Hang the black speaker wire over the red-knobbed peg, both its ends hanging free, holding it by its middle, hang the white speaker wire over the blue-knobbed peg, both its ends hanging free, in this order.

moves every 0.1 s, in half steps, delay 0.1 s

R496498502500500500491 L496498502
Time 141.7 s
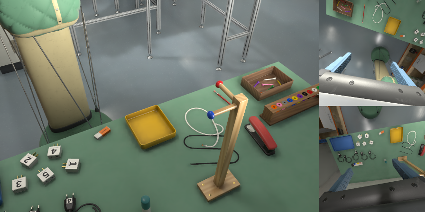C545 R430556380500600500586500551110e305521388 L511558487500600500414500449110e531509612

R502504501500502500500
R510514504500508500482
R520528507500514500500 L497496500
R530542508498520499491
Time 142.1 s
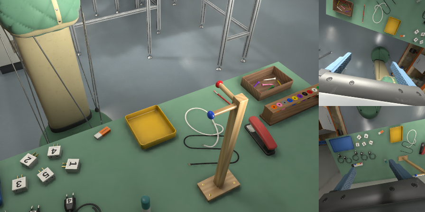C545 R432559381500600500588500548092e306521388 L511558487500600500414500449110e531509613

R542558510498526499500e546512490
R552570513500532500490e559512490
R558578516500536500500e567516490
R559580514501536498491e570520489
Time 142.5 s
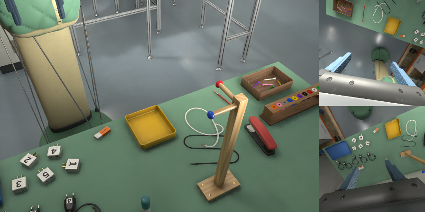C545 R442572383499600500596501529073e314522386 L511558487500600500414500449110e531509612

R559580514500536497500
R559580514498538499491
R561582516498538499500
R559580514501538498491e582528494
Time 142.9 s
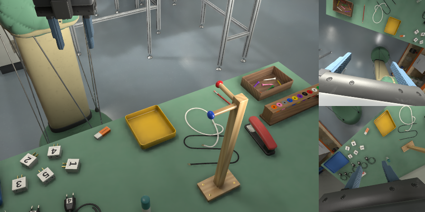C545 R456590385499600500600501501055e327526385 L511558487500600500414500449110e530509612

R561584516501538498500e584526498
R559580514498536499491
R561582516498536499500
R562578514498538499491
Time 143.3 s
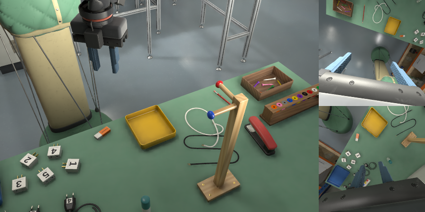C545 R470608388499600500597501474037e342530384 L511558487500600500414500449110e530508612

R560580513498538499500
R561580516500538497496e590542509
R561582516501538498500e590544512
R562580514500538500500
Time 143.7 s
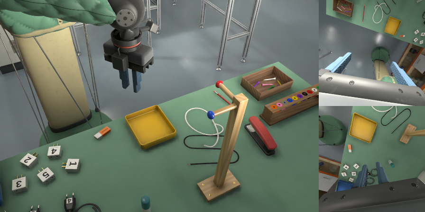C545 R483626391500600500586500448024e358537385 L511558487500600500414500449110e530508612

R563582515498538499500
R563580515500536497500
R559580514498536499500
R559582514498538499500
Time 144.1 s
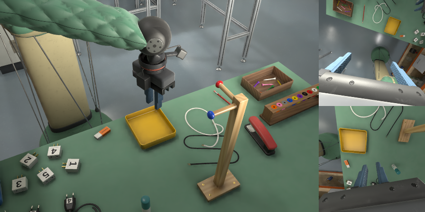C545 R498644394500600501568501427024e375546388 L511558487500600500414500449110e530508612

R559580514498536499500e589564532
R559580514500536497500e589568535
R559580514498536499500
R562582514498538499500
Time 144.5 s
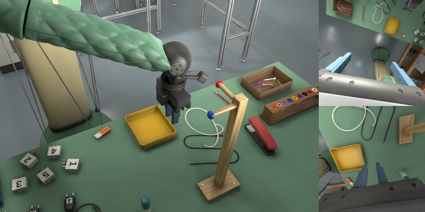C545 R511662396500600500545500411024e391557394 L511558487500600500414500449110e530508612

R559580514498538499500
R559584514500538497500
R556582515498536499500
R550580512498536499500
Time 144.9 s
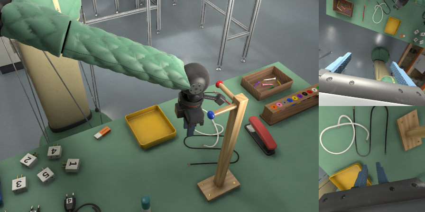C545 R524680399500600500519500402024e406571402 L511558487500600500414500449110e530508612

R543572511498532499500
R533560508498526499500e546596548
R522546506498516499500e534584540
R509534502
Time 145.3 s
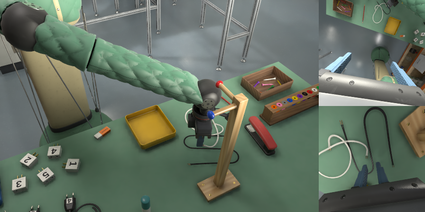C545 R534696401499600500497500400024e416587411 L511558487500600500414500449110e530508612

R503518503
hold
hold
hold
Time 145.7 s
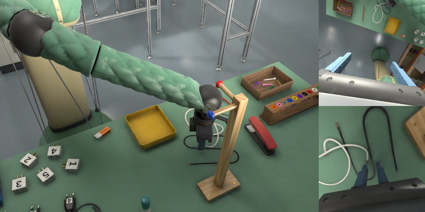C545 R535700402500600500496500400024e418593413 L511558487500600500414500449110e530508612

hold
hold
R494494500
R493492499
hold
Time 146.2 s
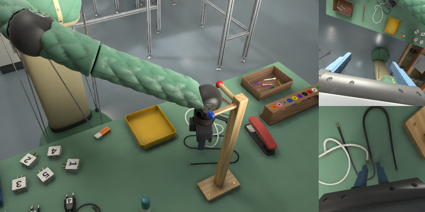C545 R535699401500600500496500400024e418593413 L511558487500600500414500449110e530508612

hold
hold
R497496503500502500500
R497498500
R497500497501498498500
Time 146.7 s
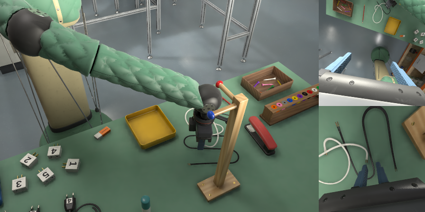C545 R535699401500600500495500400024e418592412 L511558487500600500414500449110e530508612

R497502497
R497504497
R498504499
R497506500
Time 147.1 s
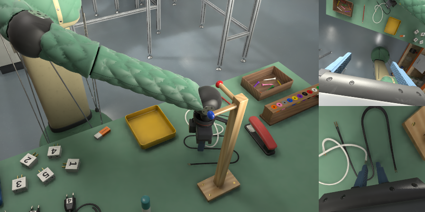C545 R535700401500600500496500400024e418594412 L511558487500600500414500449110e530508612

R496506502
R496508502
R497508500
R497508500
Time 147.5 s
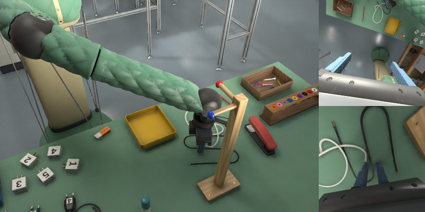C545 R535702401500600500496500400024e418595413 L511558487500600500414500449110e530508612

R497508500
R496496502
hold
hold
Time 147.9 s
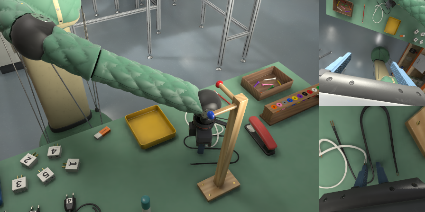C545 R535703401500600501496501400024e418596413 L511558487500600500414500449110e530508612

hold
hold
hold
hold
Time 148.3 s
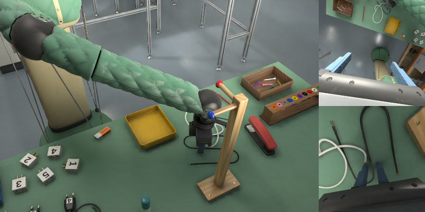C545 R535703401500600500496500400024e418596413 L511558487500600500414500449110e530508612

R497494500500500500476
hold
hold
hold
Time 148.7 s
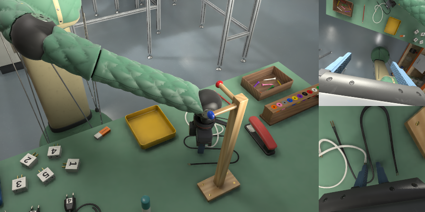C545 R535703401500600500496501400024e418596413 L511558487500600500414500449110e530508612

R496496502
hold
hold
hold
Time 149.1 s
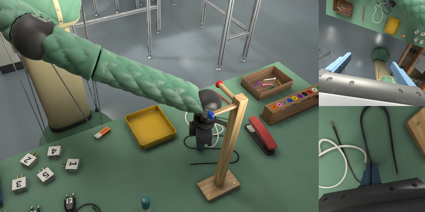C545 R535703401500600500496500400000e418596413 L511558487500600500414500449110e530508612

hold
hold
R496484502
R496466502
R495444503497498500500
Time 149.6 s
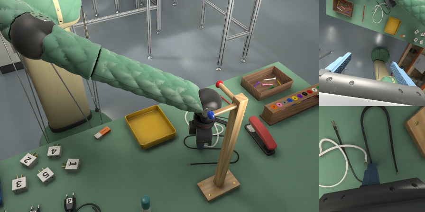C545 R535701401500600500496500400000e418595413 L511558487500600500414500449110e530508612

R492426509497496500500
R490408515500490500500
R486396519501486498500
R482388521500484500500
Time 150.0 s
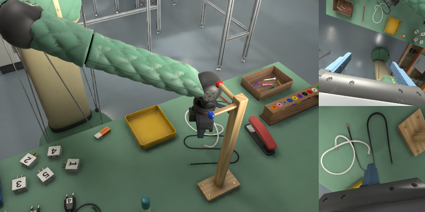C545 R534685403500600500501500400000e415584409 L511558487500600500414500449110e530508612

R482388524502484501500
R483386522502484501500e493446499
R484384521500482500500e492444501
R484388518500482500500e495448503
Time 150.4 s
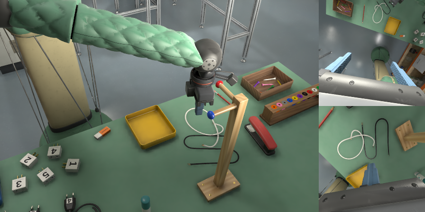C545 R530662407500600499513499401000e409568405 L511558487500600500414500449110e530508612

R484388512502484501500e493452505
R489384504502484501500
R491386489500482500500 L496498502
R496386478500482500500
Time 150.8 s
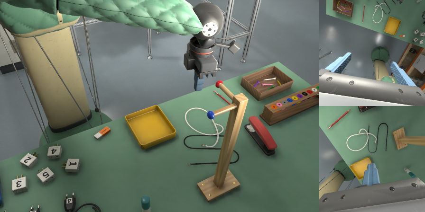C545 R528638409500600500526500403000e404553404 L511558487500600500414500449110e530508612

R499392467502484501500
R502394462500484500500
R503402460500484500500
R502414464500486500500
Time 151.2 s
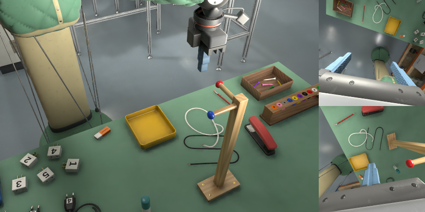C545 R529613401500600500539500408000e402543405 L511558487500600500414500449110e530508612

R499430470500490500500
R498448477500492500500
R499464486500494500500
R498480493
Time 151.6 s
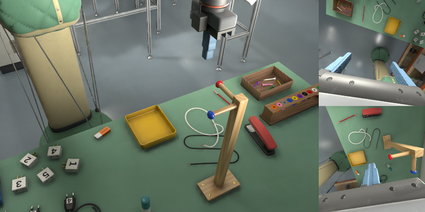C545 R530603396500600500545500411000e402541406 L511558487500600500414500449110e530508612

hold
R496496502
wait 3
R496498502
R495498503
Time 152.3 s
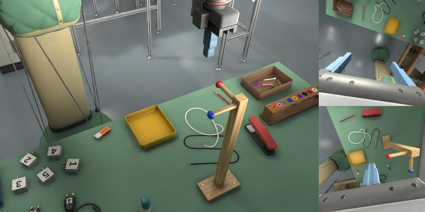C545 R530601395500600500545500411000e402540407 L511558487500600500414500449110e530508612

hold
R496496502
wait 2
R493508508500500500524e521514513
R491524513497502500500
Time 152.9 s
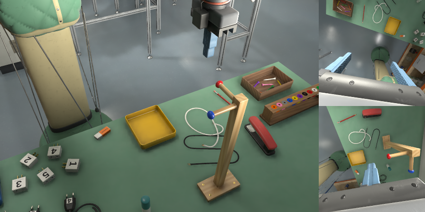C545 R530601395500600500545500411000e402540407 L511558487500600500414500449110e530508612

R489542519
R485558524500502500500
R481576531501504498500
R481588534500506500500
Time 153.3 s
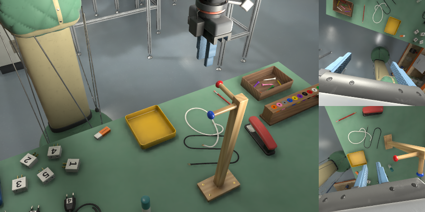C545 R528610399500600499544499410024e401542405 L511558487500600500414500449110e530508612

R483596535500506500500
R487600534
R490602526500504500500e526560501
R494602516500506500500e530562505
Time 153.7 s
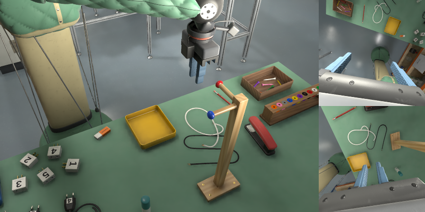C545 R525631406500600499541499409024e400550402 L511558487500600500414500449110e530508612

R500606506501506498500e536572507
R508604494501504498500
R513604488500504500500
R516604485498506499500
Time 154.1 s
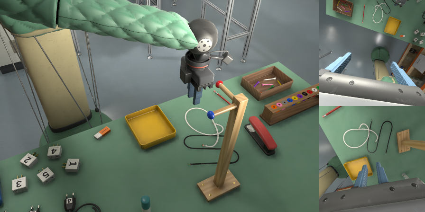C545 R526654407500600500537500407024e404561402 L511558487500600500414500449110e530508612

R519602482498506499500
R518602479498504499500
R516596482498504499500
R512592484498504499500
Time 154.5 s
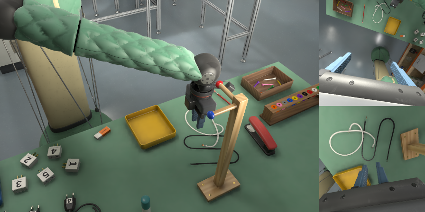C545 R531677403499600500534500406024e411577405 L511558487500600500414500449110e530508612

R508582488500504500500
R505568491500504500500
R501548496
R498530499
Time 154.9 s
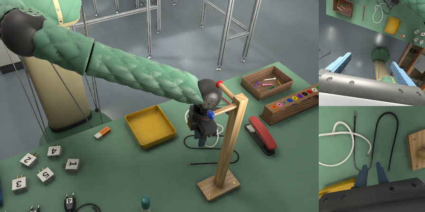C545 R533695400499600500531500405024e415592410 L511558487500600500414500449110e530508612

R497510497
hold
hold
hold
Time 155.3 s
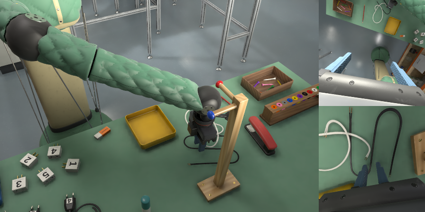C545 R534699400499600500531500405024e416595411 L511558487500600500414500449110e530508612

R497498503
R499500504500502497500
R498504506
R496506505
R497508503
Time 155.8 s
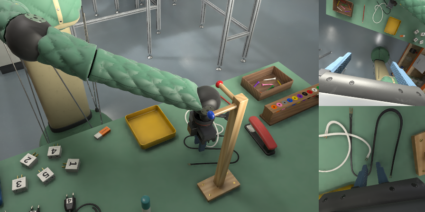C545 R534700400500600500530500405024e416595411 L511558487500600500414500449110e530508612

R497508500
R497506500
R496506502
R496506502
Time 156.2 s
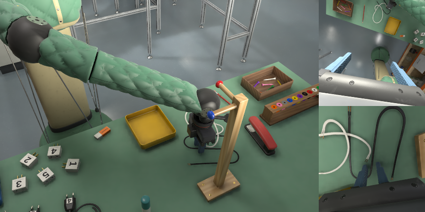C545 R534703401500600500530500405024e416597412 L511558487500600500414500449110e530508612

R496508502
R496496502
L497498500
hold
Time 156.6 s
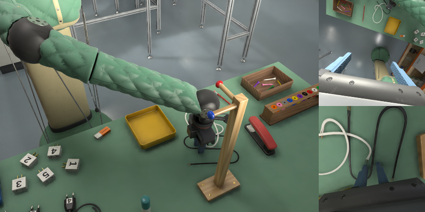C545 R534703401500600500530500405024e416598412 L511558487500600500414500449110e530508612

hold
hold
hold
R499496502
R499494502500500500476
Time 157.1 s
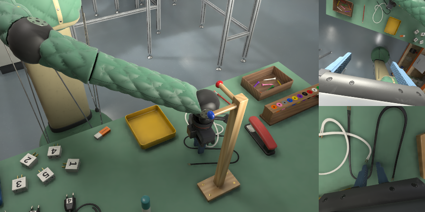C545 R534703401500600500530500405024e416598412 L511558487500600500414500449110e530508612

hold
hold
hold
hold
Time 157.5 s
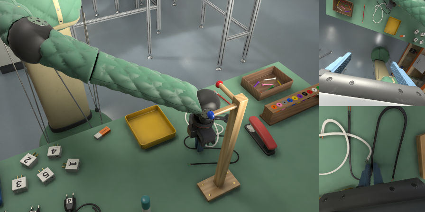C545 R534703401500600500530500405002e417598412 L511558487500600500414500449110e530508612

hold
hold
hold
hold
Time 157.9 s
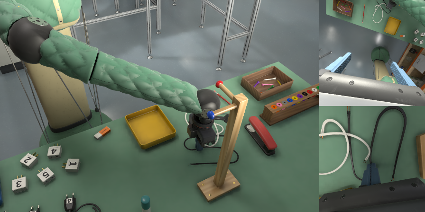C545 R534703401500600500530500405001e416598412 L511558487500600500414500449110e530508612

R497482500
R496466502
R492442503
R489428506
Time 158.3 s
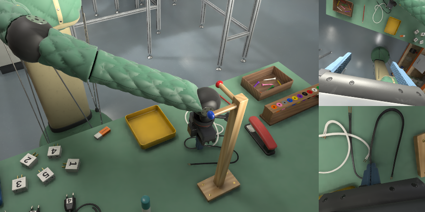C545 R534700401500600500530500405001e416595411 L511558487500600500414500449110e530508612

R485406511500498500500
R481394518500496500500
R479390519500494500500
R479386521500494500500
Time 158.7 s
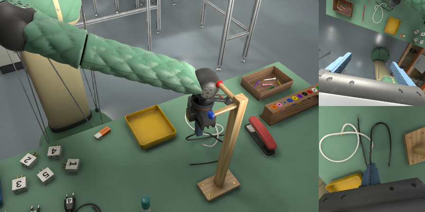C545 R532683403501600499531499405001e411582406 L511558487500600500414500449110e530508612

R477386520502494501500e490438496
R479382519502494501500
R480384514500494500500
R482386511500496500500
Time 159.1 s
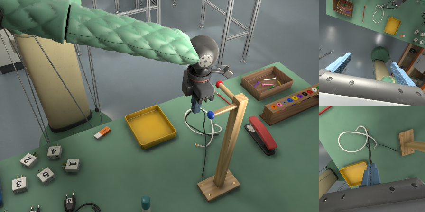C545 R528659407500600500536499407001e405565402 L511558487500600500414500449110e530508612

R486384504502496501500
R491384492502494501500
R500386479500494500500
R505390470500494500500
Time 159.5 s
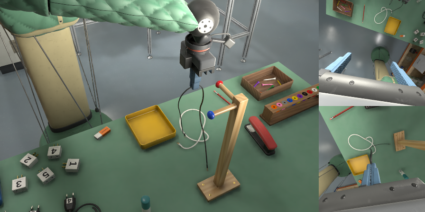C545 R525635408500600500539500408001e400553401 L511558487500600500414500449110e530508612

R509392463
R509400463500496500500e525480527
R509412465500494500500e530484529
R506428471
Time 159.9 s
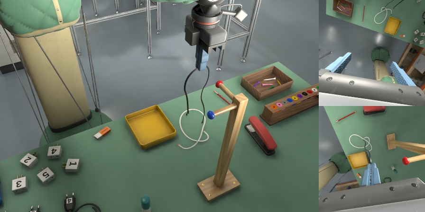C545 R528613400500600500543500409001e400544404 L511558487500600500414500449110e530508612

R504448480500498500500
R502464486
R500480494
hold
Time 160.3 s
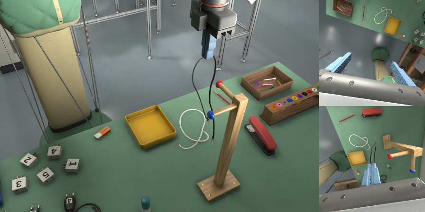C545 R529602395500600500545500410001e402541406 L511558487500600500414500449110e530508612

hold
hold
hold
hold
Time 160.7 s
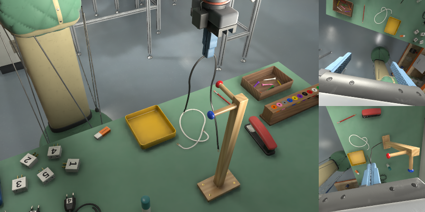C545 R530601395500600500545500410001e402541407 L511558487500600500414500449110e530508612

hold
hold
hold
hold
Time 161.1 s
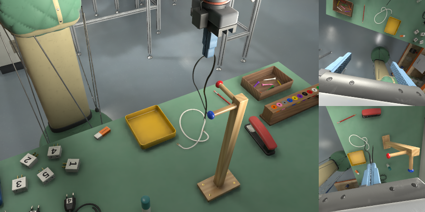C545 R530601395500600500545500410000e402541407 L511558487500600500414500449110e530508612

hold
hold
hold
hold
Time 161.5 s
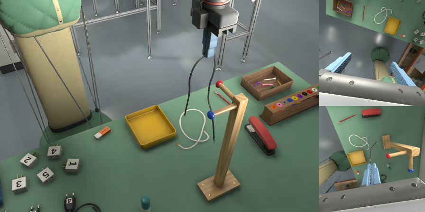C545 R530601395500600500545500410000e402541407 L511558487500600500414500449110e530508612

hold
hold
hold
hold
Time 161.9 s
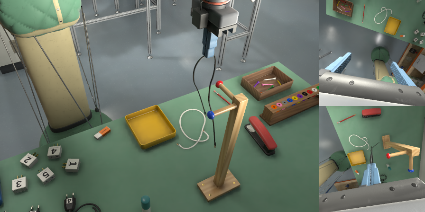C545 R530601395500600500545500410001e402541407 L511558487500600500414500449110e530508612

hold
hold
hold
hold
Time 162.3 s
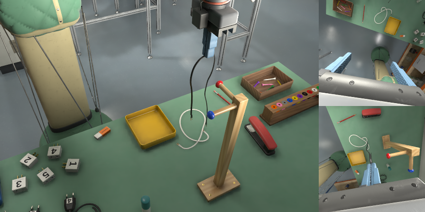C545 R530601395500600500545500410001e402541407 L511558487500600500414500449110e530508612

hold
hold
hold
hold
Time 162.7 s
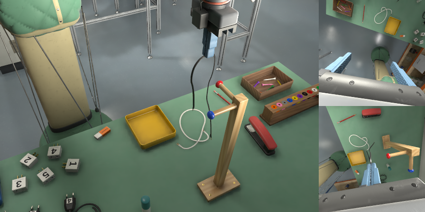C545 R530601395500600500545500410001e402541407 L511558487500600500414500449110e530508612

hold
hold
hold
hold
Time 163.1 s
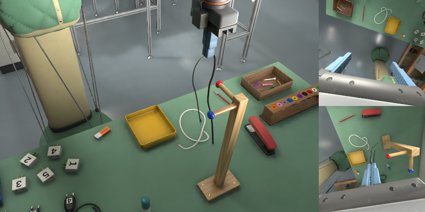C545 R530601395500600500545500410001e402541407 L511558487500600500414500449110e530508612

hold
hold
hold
hold
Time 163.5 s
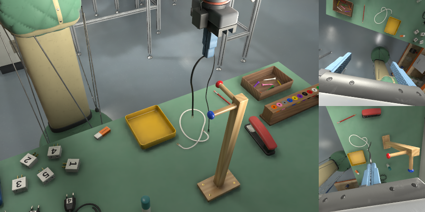C545 R530601395500600500545500410001e402541407 L511558487500600500414500449110e530508612

hold
hold
R494496500
hold
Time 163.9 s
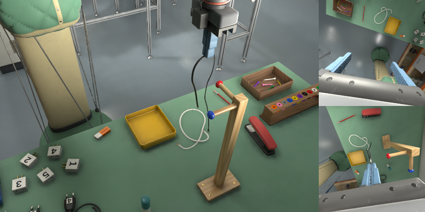C545 R530601395500600500545500410000e402541407 L511558487500600500414500449110e530508612

hold
hold
hold
hold
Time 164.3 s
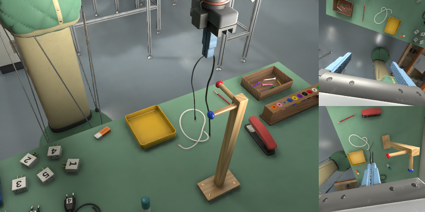C545 R529601395500600500545500410000e402541406 L511558487500600500414500449110e530508612

hold
hold
hold
hold
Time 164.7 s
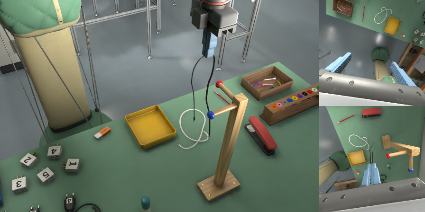C545 R529601395500600500545500410000e402541407 L511558487500600500414500449110e530508612

hold
hold
hold
hold
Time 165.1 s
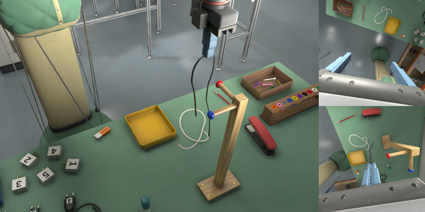C545 R529601395500600500545500410000e402541406 L511558487500600500414500449110e530508612

hold
hold
hold
hold
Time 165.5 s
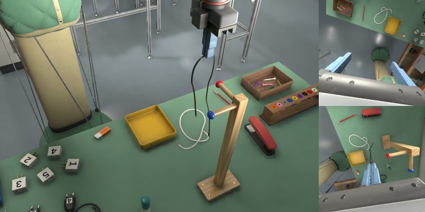C545 R529601395500600500545500410000e402541406 L511558487500600500414500449110e530508612

hold
hold
R501498493
R507500482
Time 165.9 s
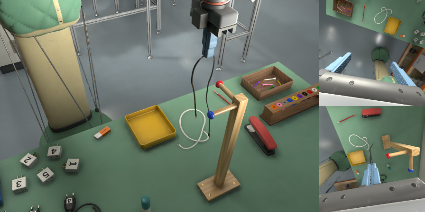C545 R530601395500600500545500410000e402541406 L511558487500600500414500449110e530508612

R514504472498498499500
R517506462
R522508450
R524512444500500500500
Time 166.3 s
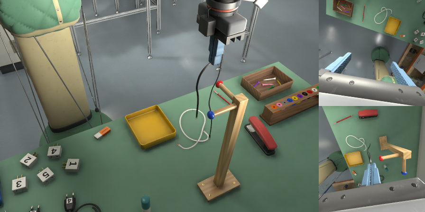C545 R534603388500600500545500411000e406544408 L511558487500600500414500449110e530508612

R519514448
R509520453
R489522467
R475522483
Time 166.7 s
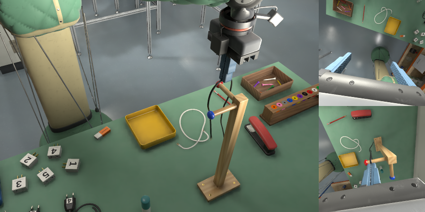C545 R538607377500600500545500411000e414552413 L511558487500600500414500449110e530508612

R473516492
R480512499
R490506499
R497500503500500500514
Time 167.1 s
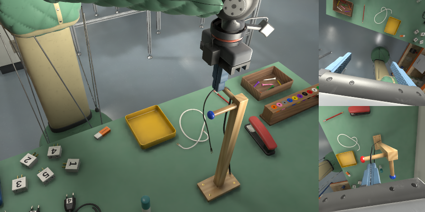C545 R534611375500600500545500411000e410553409 L511558487500600500414500449110e530508612

R497498503
hold
hold
hold
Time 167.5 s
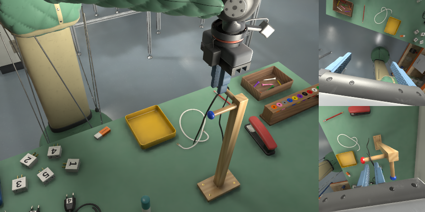C545 R534611375500600500545500411014e410553409 L511558487500600500414500449110e530508612

hold
hold
hold
hold
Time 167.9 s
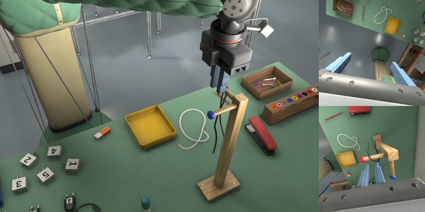C545 R534611375500600500545500411014e410553409 L511558487500600500414500449110e530508612

hold
hold
hold
hold
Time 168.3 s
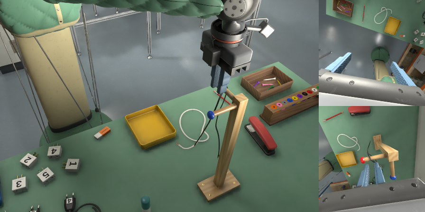C545 R534611375500600500545500411014e410553409 L511558487500600500414500449110e530508612

hold
hold
hold
hold
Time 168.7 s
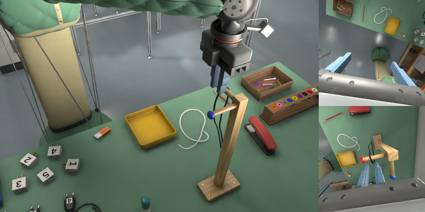C545 R534611375500600500545500411014e410553409 L511558487500600500414500449110e530508612

hold
hold
hold
hold
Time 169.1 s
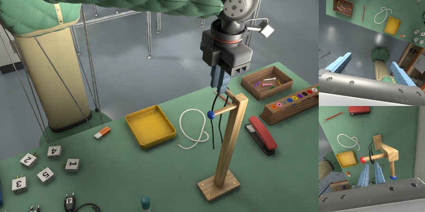C545 R534611375500600500545500411014e410553409 L511558487500600500414500449110e530508612

hold
hold
hold
hold
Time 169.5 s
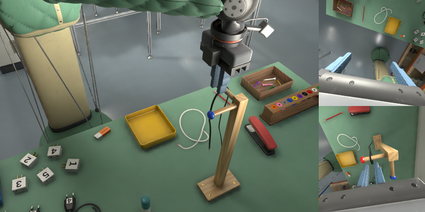C545 R534611375500600500545500411014e410553409 L511558487500600500414500449110e530508612

hold
hold
hold
hold
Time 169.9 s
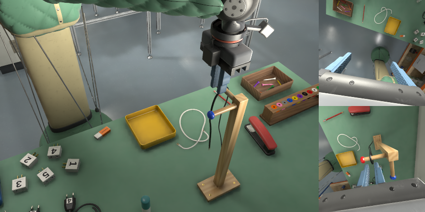C545 R534611375500600500545500411014e410553409 L511558487500600500414500449110e530508612

hold
R496482502
R495466503
R495446512500502500500
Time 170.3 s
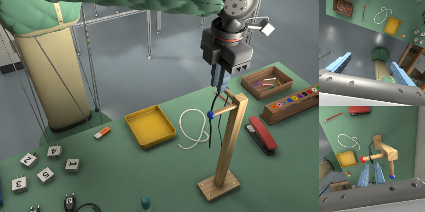C545 R534609375500600500545500411014e410552409 L511558487500600500414500449110e530508612

R493440526
R491454559500504500500
R489486589500506500510e503482508
R490522603500506500500
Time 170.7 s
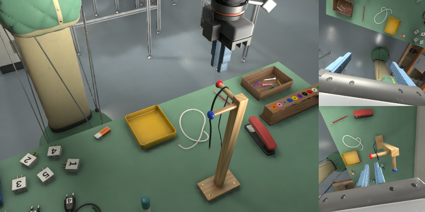C545 R534600383500600500543500410014e408546410 L511558487500600500414500449110e530508612

R491546598500506500500
R493568587500506500500
R493580576500508500500
R492588567502508501500
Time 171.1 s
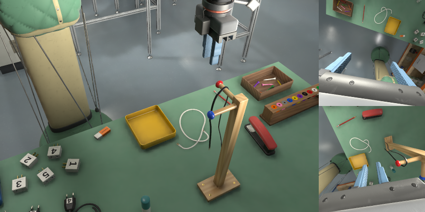C545 R533611403500600499539499408024e405544408 L511558487500600500414500449110e530508612

R492592562503506500500
R494594559501506498500
R494594553500506500500e529548512
R492598554500506500500
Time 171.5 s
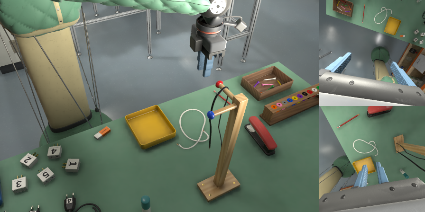C545 R532632416500600500534500406024e406550407 L511558487500600500414500449110e530508612

R492600554500506500500
R494596553501506498500
R494596556501506498500
R493596557500506500500
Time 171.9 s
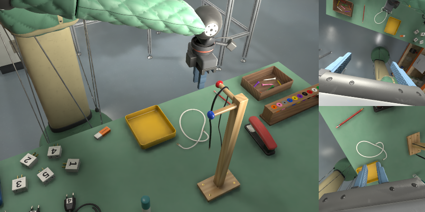C545 R531654427500600500530500405024e410559408 L511558487500600500414500449110e530508612

R493594560498508499500
R493594560498508499500
R494596559500506500500e539564531
R495592551500506500500e536564532
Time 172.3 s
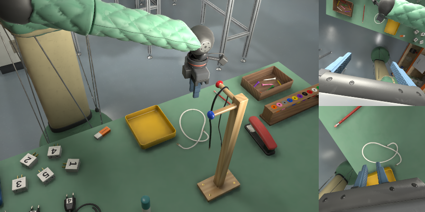C545 R531675440500600499525500403024e416569411 L511558487500600500414500449110e530508612

R495592546501506498500e535568530
R494582534e527564526
R496568526500504500500e518576519 Le506508490
R496550517e509584511
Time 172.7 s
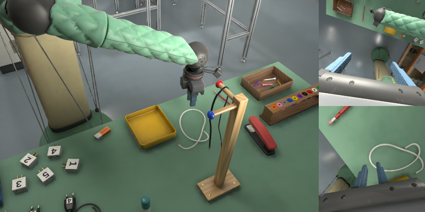C545 R530694448500600500522500402024e421579415 L511558487500600500414500449110e530507612

R496530507e502562507
R496514502
hold
hold
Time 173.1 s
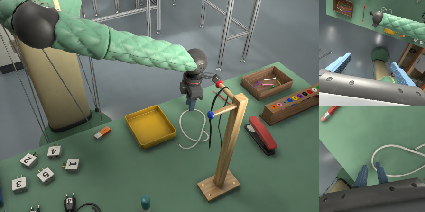C545 R530700449499600500520500402024e421589416 L511558487500600500414500449110e530507612

hold
hold
hold
hold
R497496497
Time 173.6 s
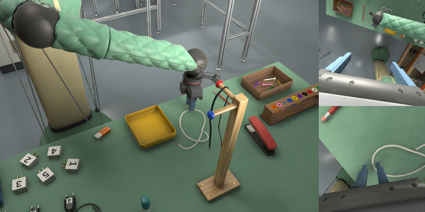C545 R530700450499600500521500402024e421589416 L511558487500600500414500449110e530507612

hold
hold
hold
R499498502
R500502500500500497500
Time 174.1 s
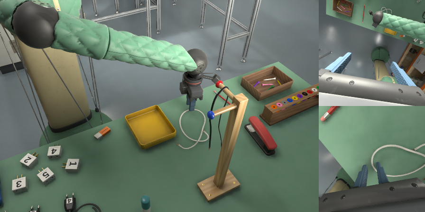C545 R530700449499600500521500402024e421589416 L511558487500600500414500449110e530507612

R501504498
R501504498
R500504500
R499506502
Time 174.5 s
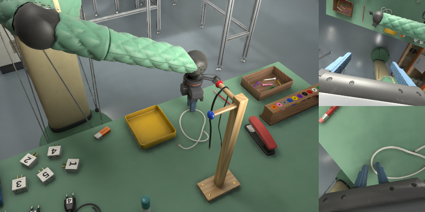C545 R531701449501600500521500402024e421590416 L511558487500600500414500449110e530507612

R497506500
R497508500
R497508500
R497508500
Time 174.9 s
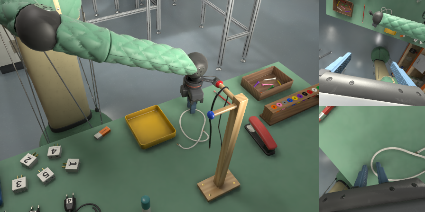C545 R531704449500600500521500402024e422591416 L511558487500600500414500449110e530507612

R497496500
hold
hold
hold
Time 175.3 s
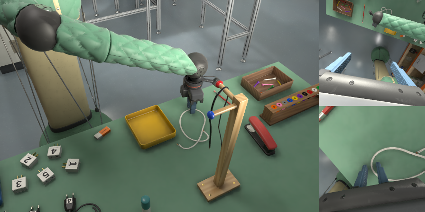C545 R531704449500600500521500402024e422592416 L511558487500600500414500449110e530507612

hold
hold
R497496500500500500476
hold
hold
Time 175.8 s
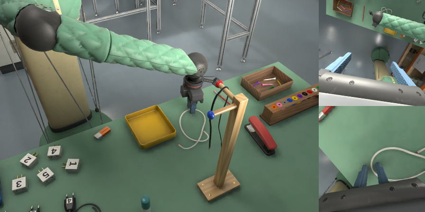C545 R531703449500600500521500402024e422591416 L511558487500600500414500449110e530507612

hold
hold
hold
hold
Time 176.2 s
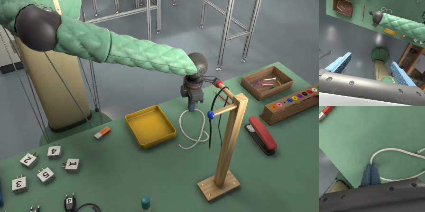C545 R531703449500600500521500402001e422591416 L511558487500600500414500449110e530507612

hold
hold
hold
R497482500
R496466502
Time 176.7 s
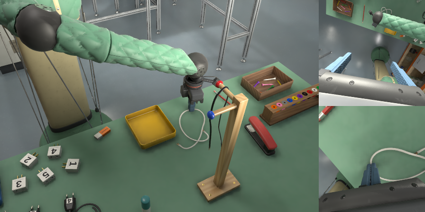C545 R531703449500600500521500402001e422591416 L511558487500600500414500449110e530507612

R496446499500502500500
R494430498500506500500
R492410493500514500500
R491396492500520500500
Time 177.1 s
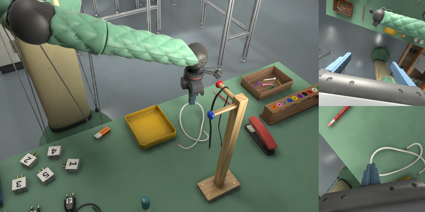C545 R531691448500600500517500402001e420585414 L511558487500600500414500449110e530507612

R492388488500524500500
R492386485500526500500
R493386486500526500500
R495384485500526500500e493442502
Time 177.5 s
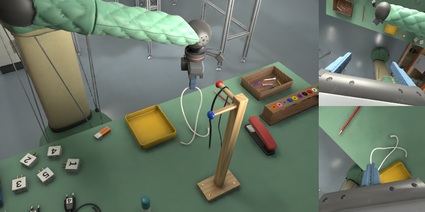C545 R530668445501600499500499400001e416571411 L511558487500600500414500449110e530507612

R496388486500526500500e495444506
R495388485500526500500e493450505
R491386479502526501500e489452504
R488388471502526501500
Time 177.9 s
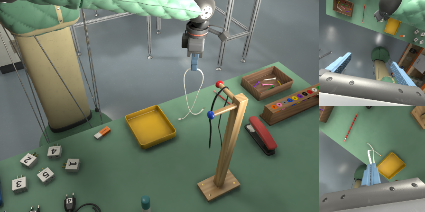C545 R529645442501600499480500402001e411556409 L511558487500600500414500449110e530507612

R485392466500526500500
R479394458500526500500
R473402445500526500500
R469412436500526500500
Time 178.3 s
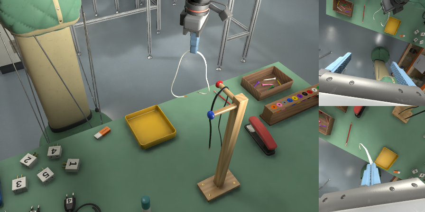C545 R526623434500600500462500407001e405543408 L511558487500600500414500449110e530507612

R461426423500526500500
R457440415500526500500
R455456408500526500500
R456466401500526500500
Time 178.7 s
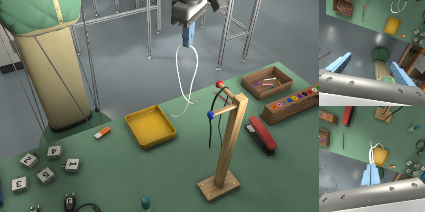C545 R519609417501600500445500416001e394535403 L511558487500600500414500449110e530508612

R462476398500526500500
R467482397500526500500e486508488
R474488395500526500500 L497498503
R481490394499526502500
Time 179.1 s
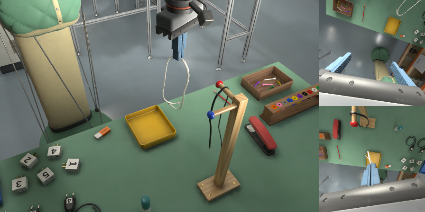C545 R511604395501600500430501429001e385533398 L511558487500600500414500449110e530508612

R490492390499526502500
R498494392498524499500
R504496395498524499500
R511496399500524500500
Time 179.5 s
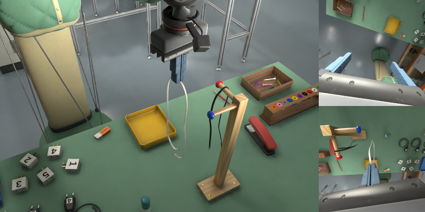C545 R510604371500600500418500443001e384537396 L511558487500600500414500449110e530508612

R515496415500522500500
R515496431498518499500
R512494452497512500500
R506496471497508500500
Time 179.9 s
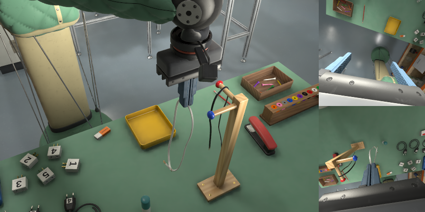C545 R514603353500600501410500456001e392544398 L511559487500600500414500449110e530508613

R502496486
hold
hold
hold
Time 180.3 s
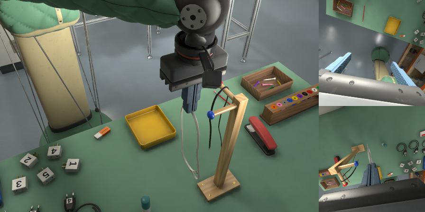C545 R515603351500600500409500458001e396546400 L511558487500600500414500449110e530508613

hold
R497498503
R498498506
hold
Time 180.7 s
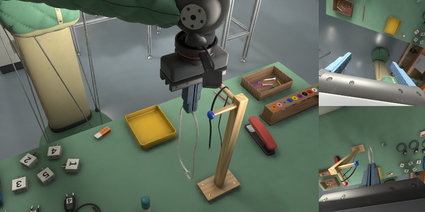C545 R515603351500600500409500458001e396546400 L511558487500600500414500449110e530508613

R495498503
hold
hold
R496496502
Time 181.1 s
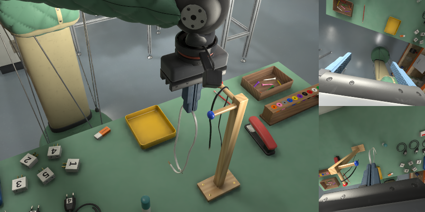C545 R515603351500600500409500458001e396546400 L511558487500600500414500449110e530508613

hold
hold
hold
hold
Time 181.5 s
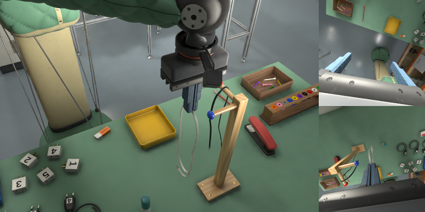C545 R515603351500600500409500458001e396546400 L511558487500600500414500449110e530508613

hold
R505498507
R516500512501500498500
R531504516
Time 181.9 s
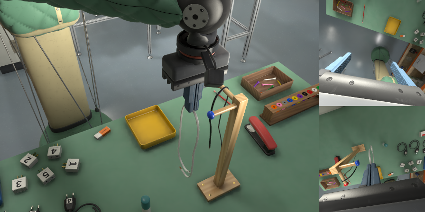C545 R516603352500600500409500458001e397546401 L511558487500600500414500449110e530508613

R541506520
R552508529
R550508531
R539514526500498500500
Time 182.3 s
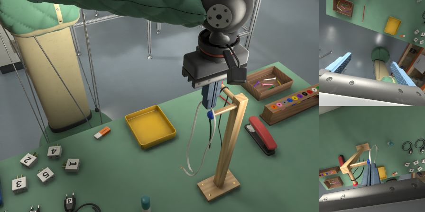C545 R528606357500600500409501458001e411552410 L511559487500600500414500449110e530508612

R521524518
R506524511
R495518506
R490510505 L493496499
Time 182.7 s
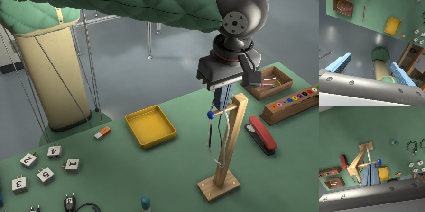C545 R533610359500600501409501458001e416557414 L511558487500600500414500449110e530508612

hold
hold
hold
R493498505 L499496502
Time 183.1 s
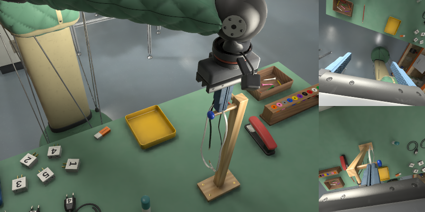C545 R533611359500600501409501458001e416557414 L511558487500600500414500449110e530508612

hold
hold
R489496504
hold
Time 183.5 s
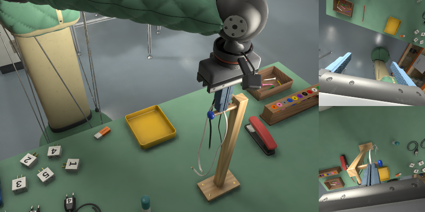C545 R533611359500600501409501458001e417558414 L511558487500600500414500449110e530508612

hold
hold
hold
R492498503500500500513
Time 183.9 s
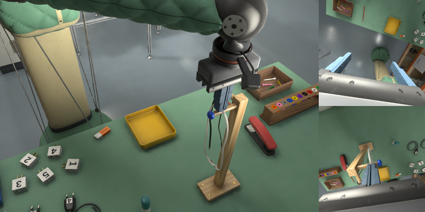C545 R533611359500600501409501458001e416557414 L511558487500600500414500449110e530508612

hold
hold
hold
hold
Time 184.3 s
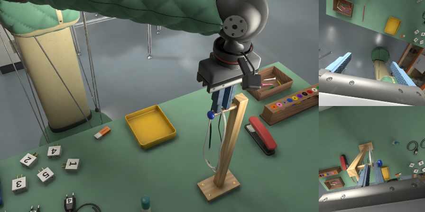C545 R533611359500600501409500458014e417558414 L511558487500600500414500449110e530508612

R485494505
R475488507497500500500
R458482509
R443476511500502500526
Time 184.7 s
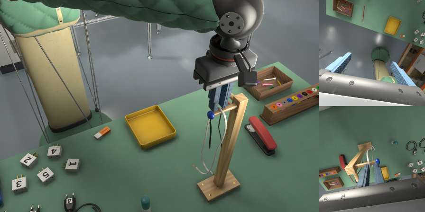C545 R530610359500600500409500458014e413555412 L511558487500600500414500449110e530508612

R426468515e439460463
R412462519500500500500e423454457
R404458522e416454459
R404462522
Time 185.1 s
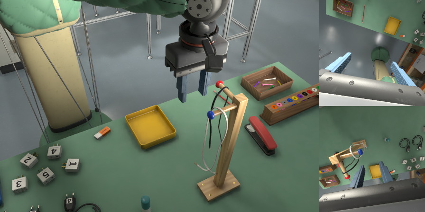C545 R512603363500600499409500458040e388539398 L511558487500600500414500449110e530508612

R414464520
R427470516
R444478512 L499498502
R461484508
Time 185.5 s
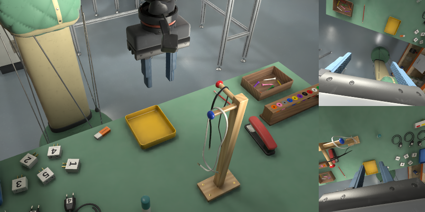C545 R498597367500600499409500458040e375532393 L511558487500600500414500449110e530508613

R476490506
R489492504
hold
hold
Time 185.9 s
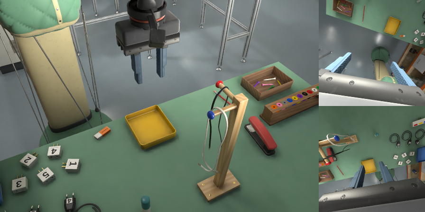C545 R495596367500600500409499458040e369530392 L511558487500600500414500449110e531508613

L494496500
hold
R494496500
hold
R494496500
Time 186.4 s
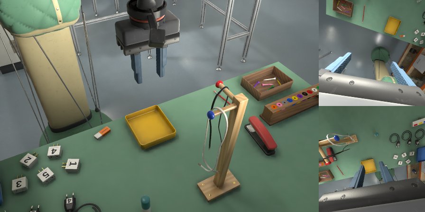C545 R494596367500600500409500458040e369530392 L511558487500600500414500449110e530508612

hold
hold
hold
hold
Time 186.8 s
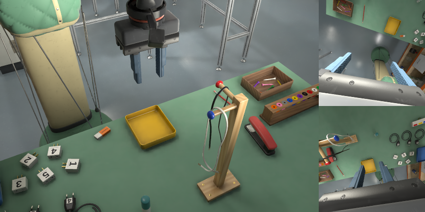C545 R494596367500600500409499458040e369530392 L511558487500600500414500449110e531508612

hold
hold
hold
hold
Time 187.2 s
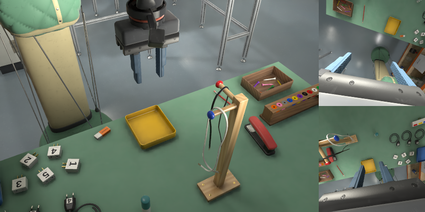C545 R494596367500600500409499458040e369530392 L511558487500600500414500449110e531508612

done
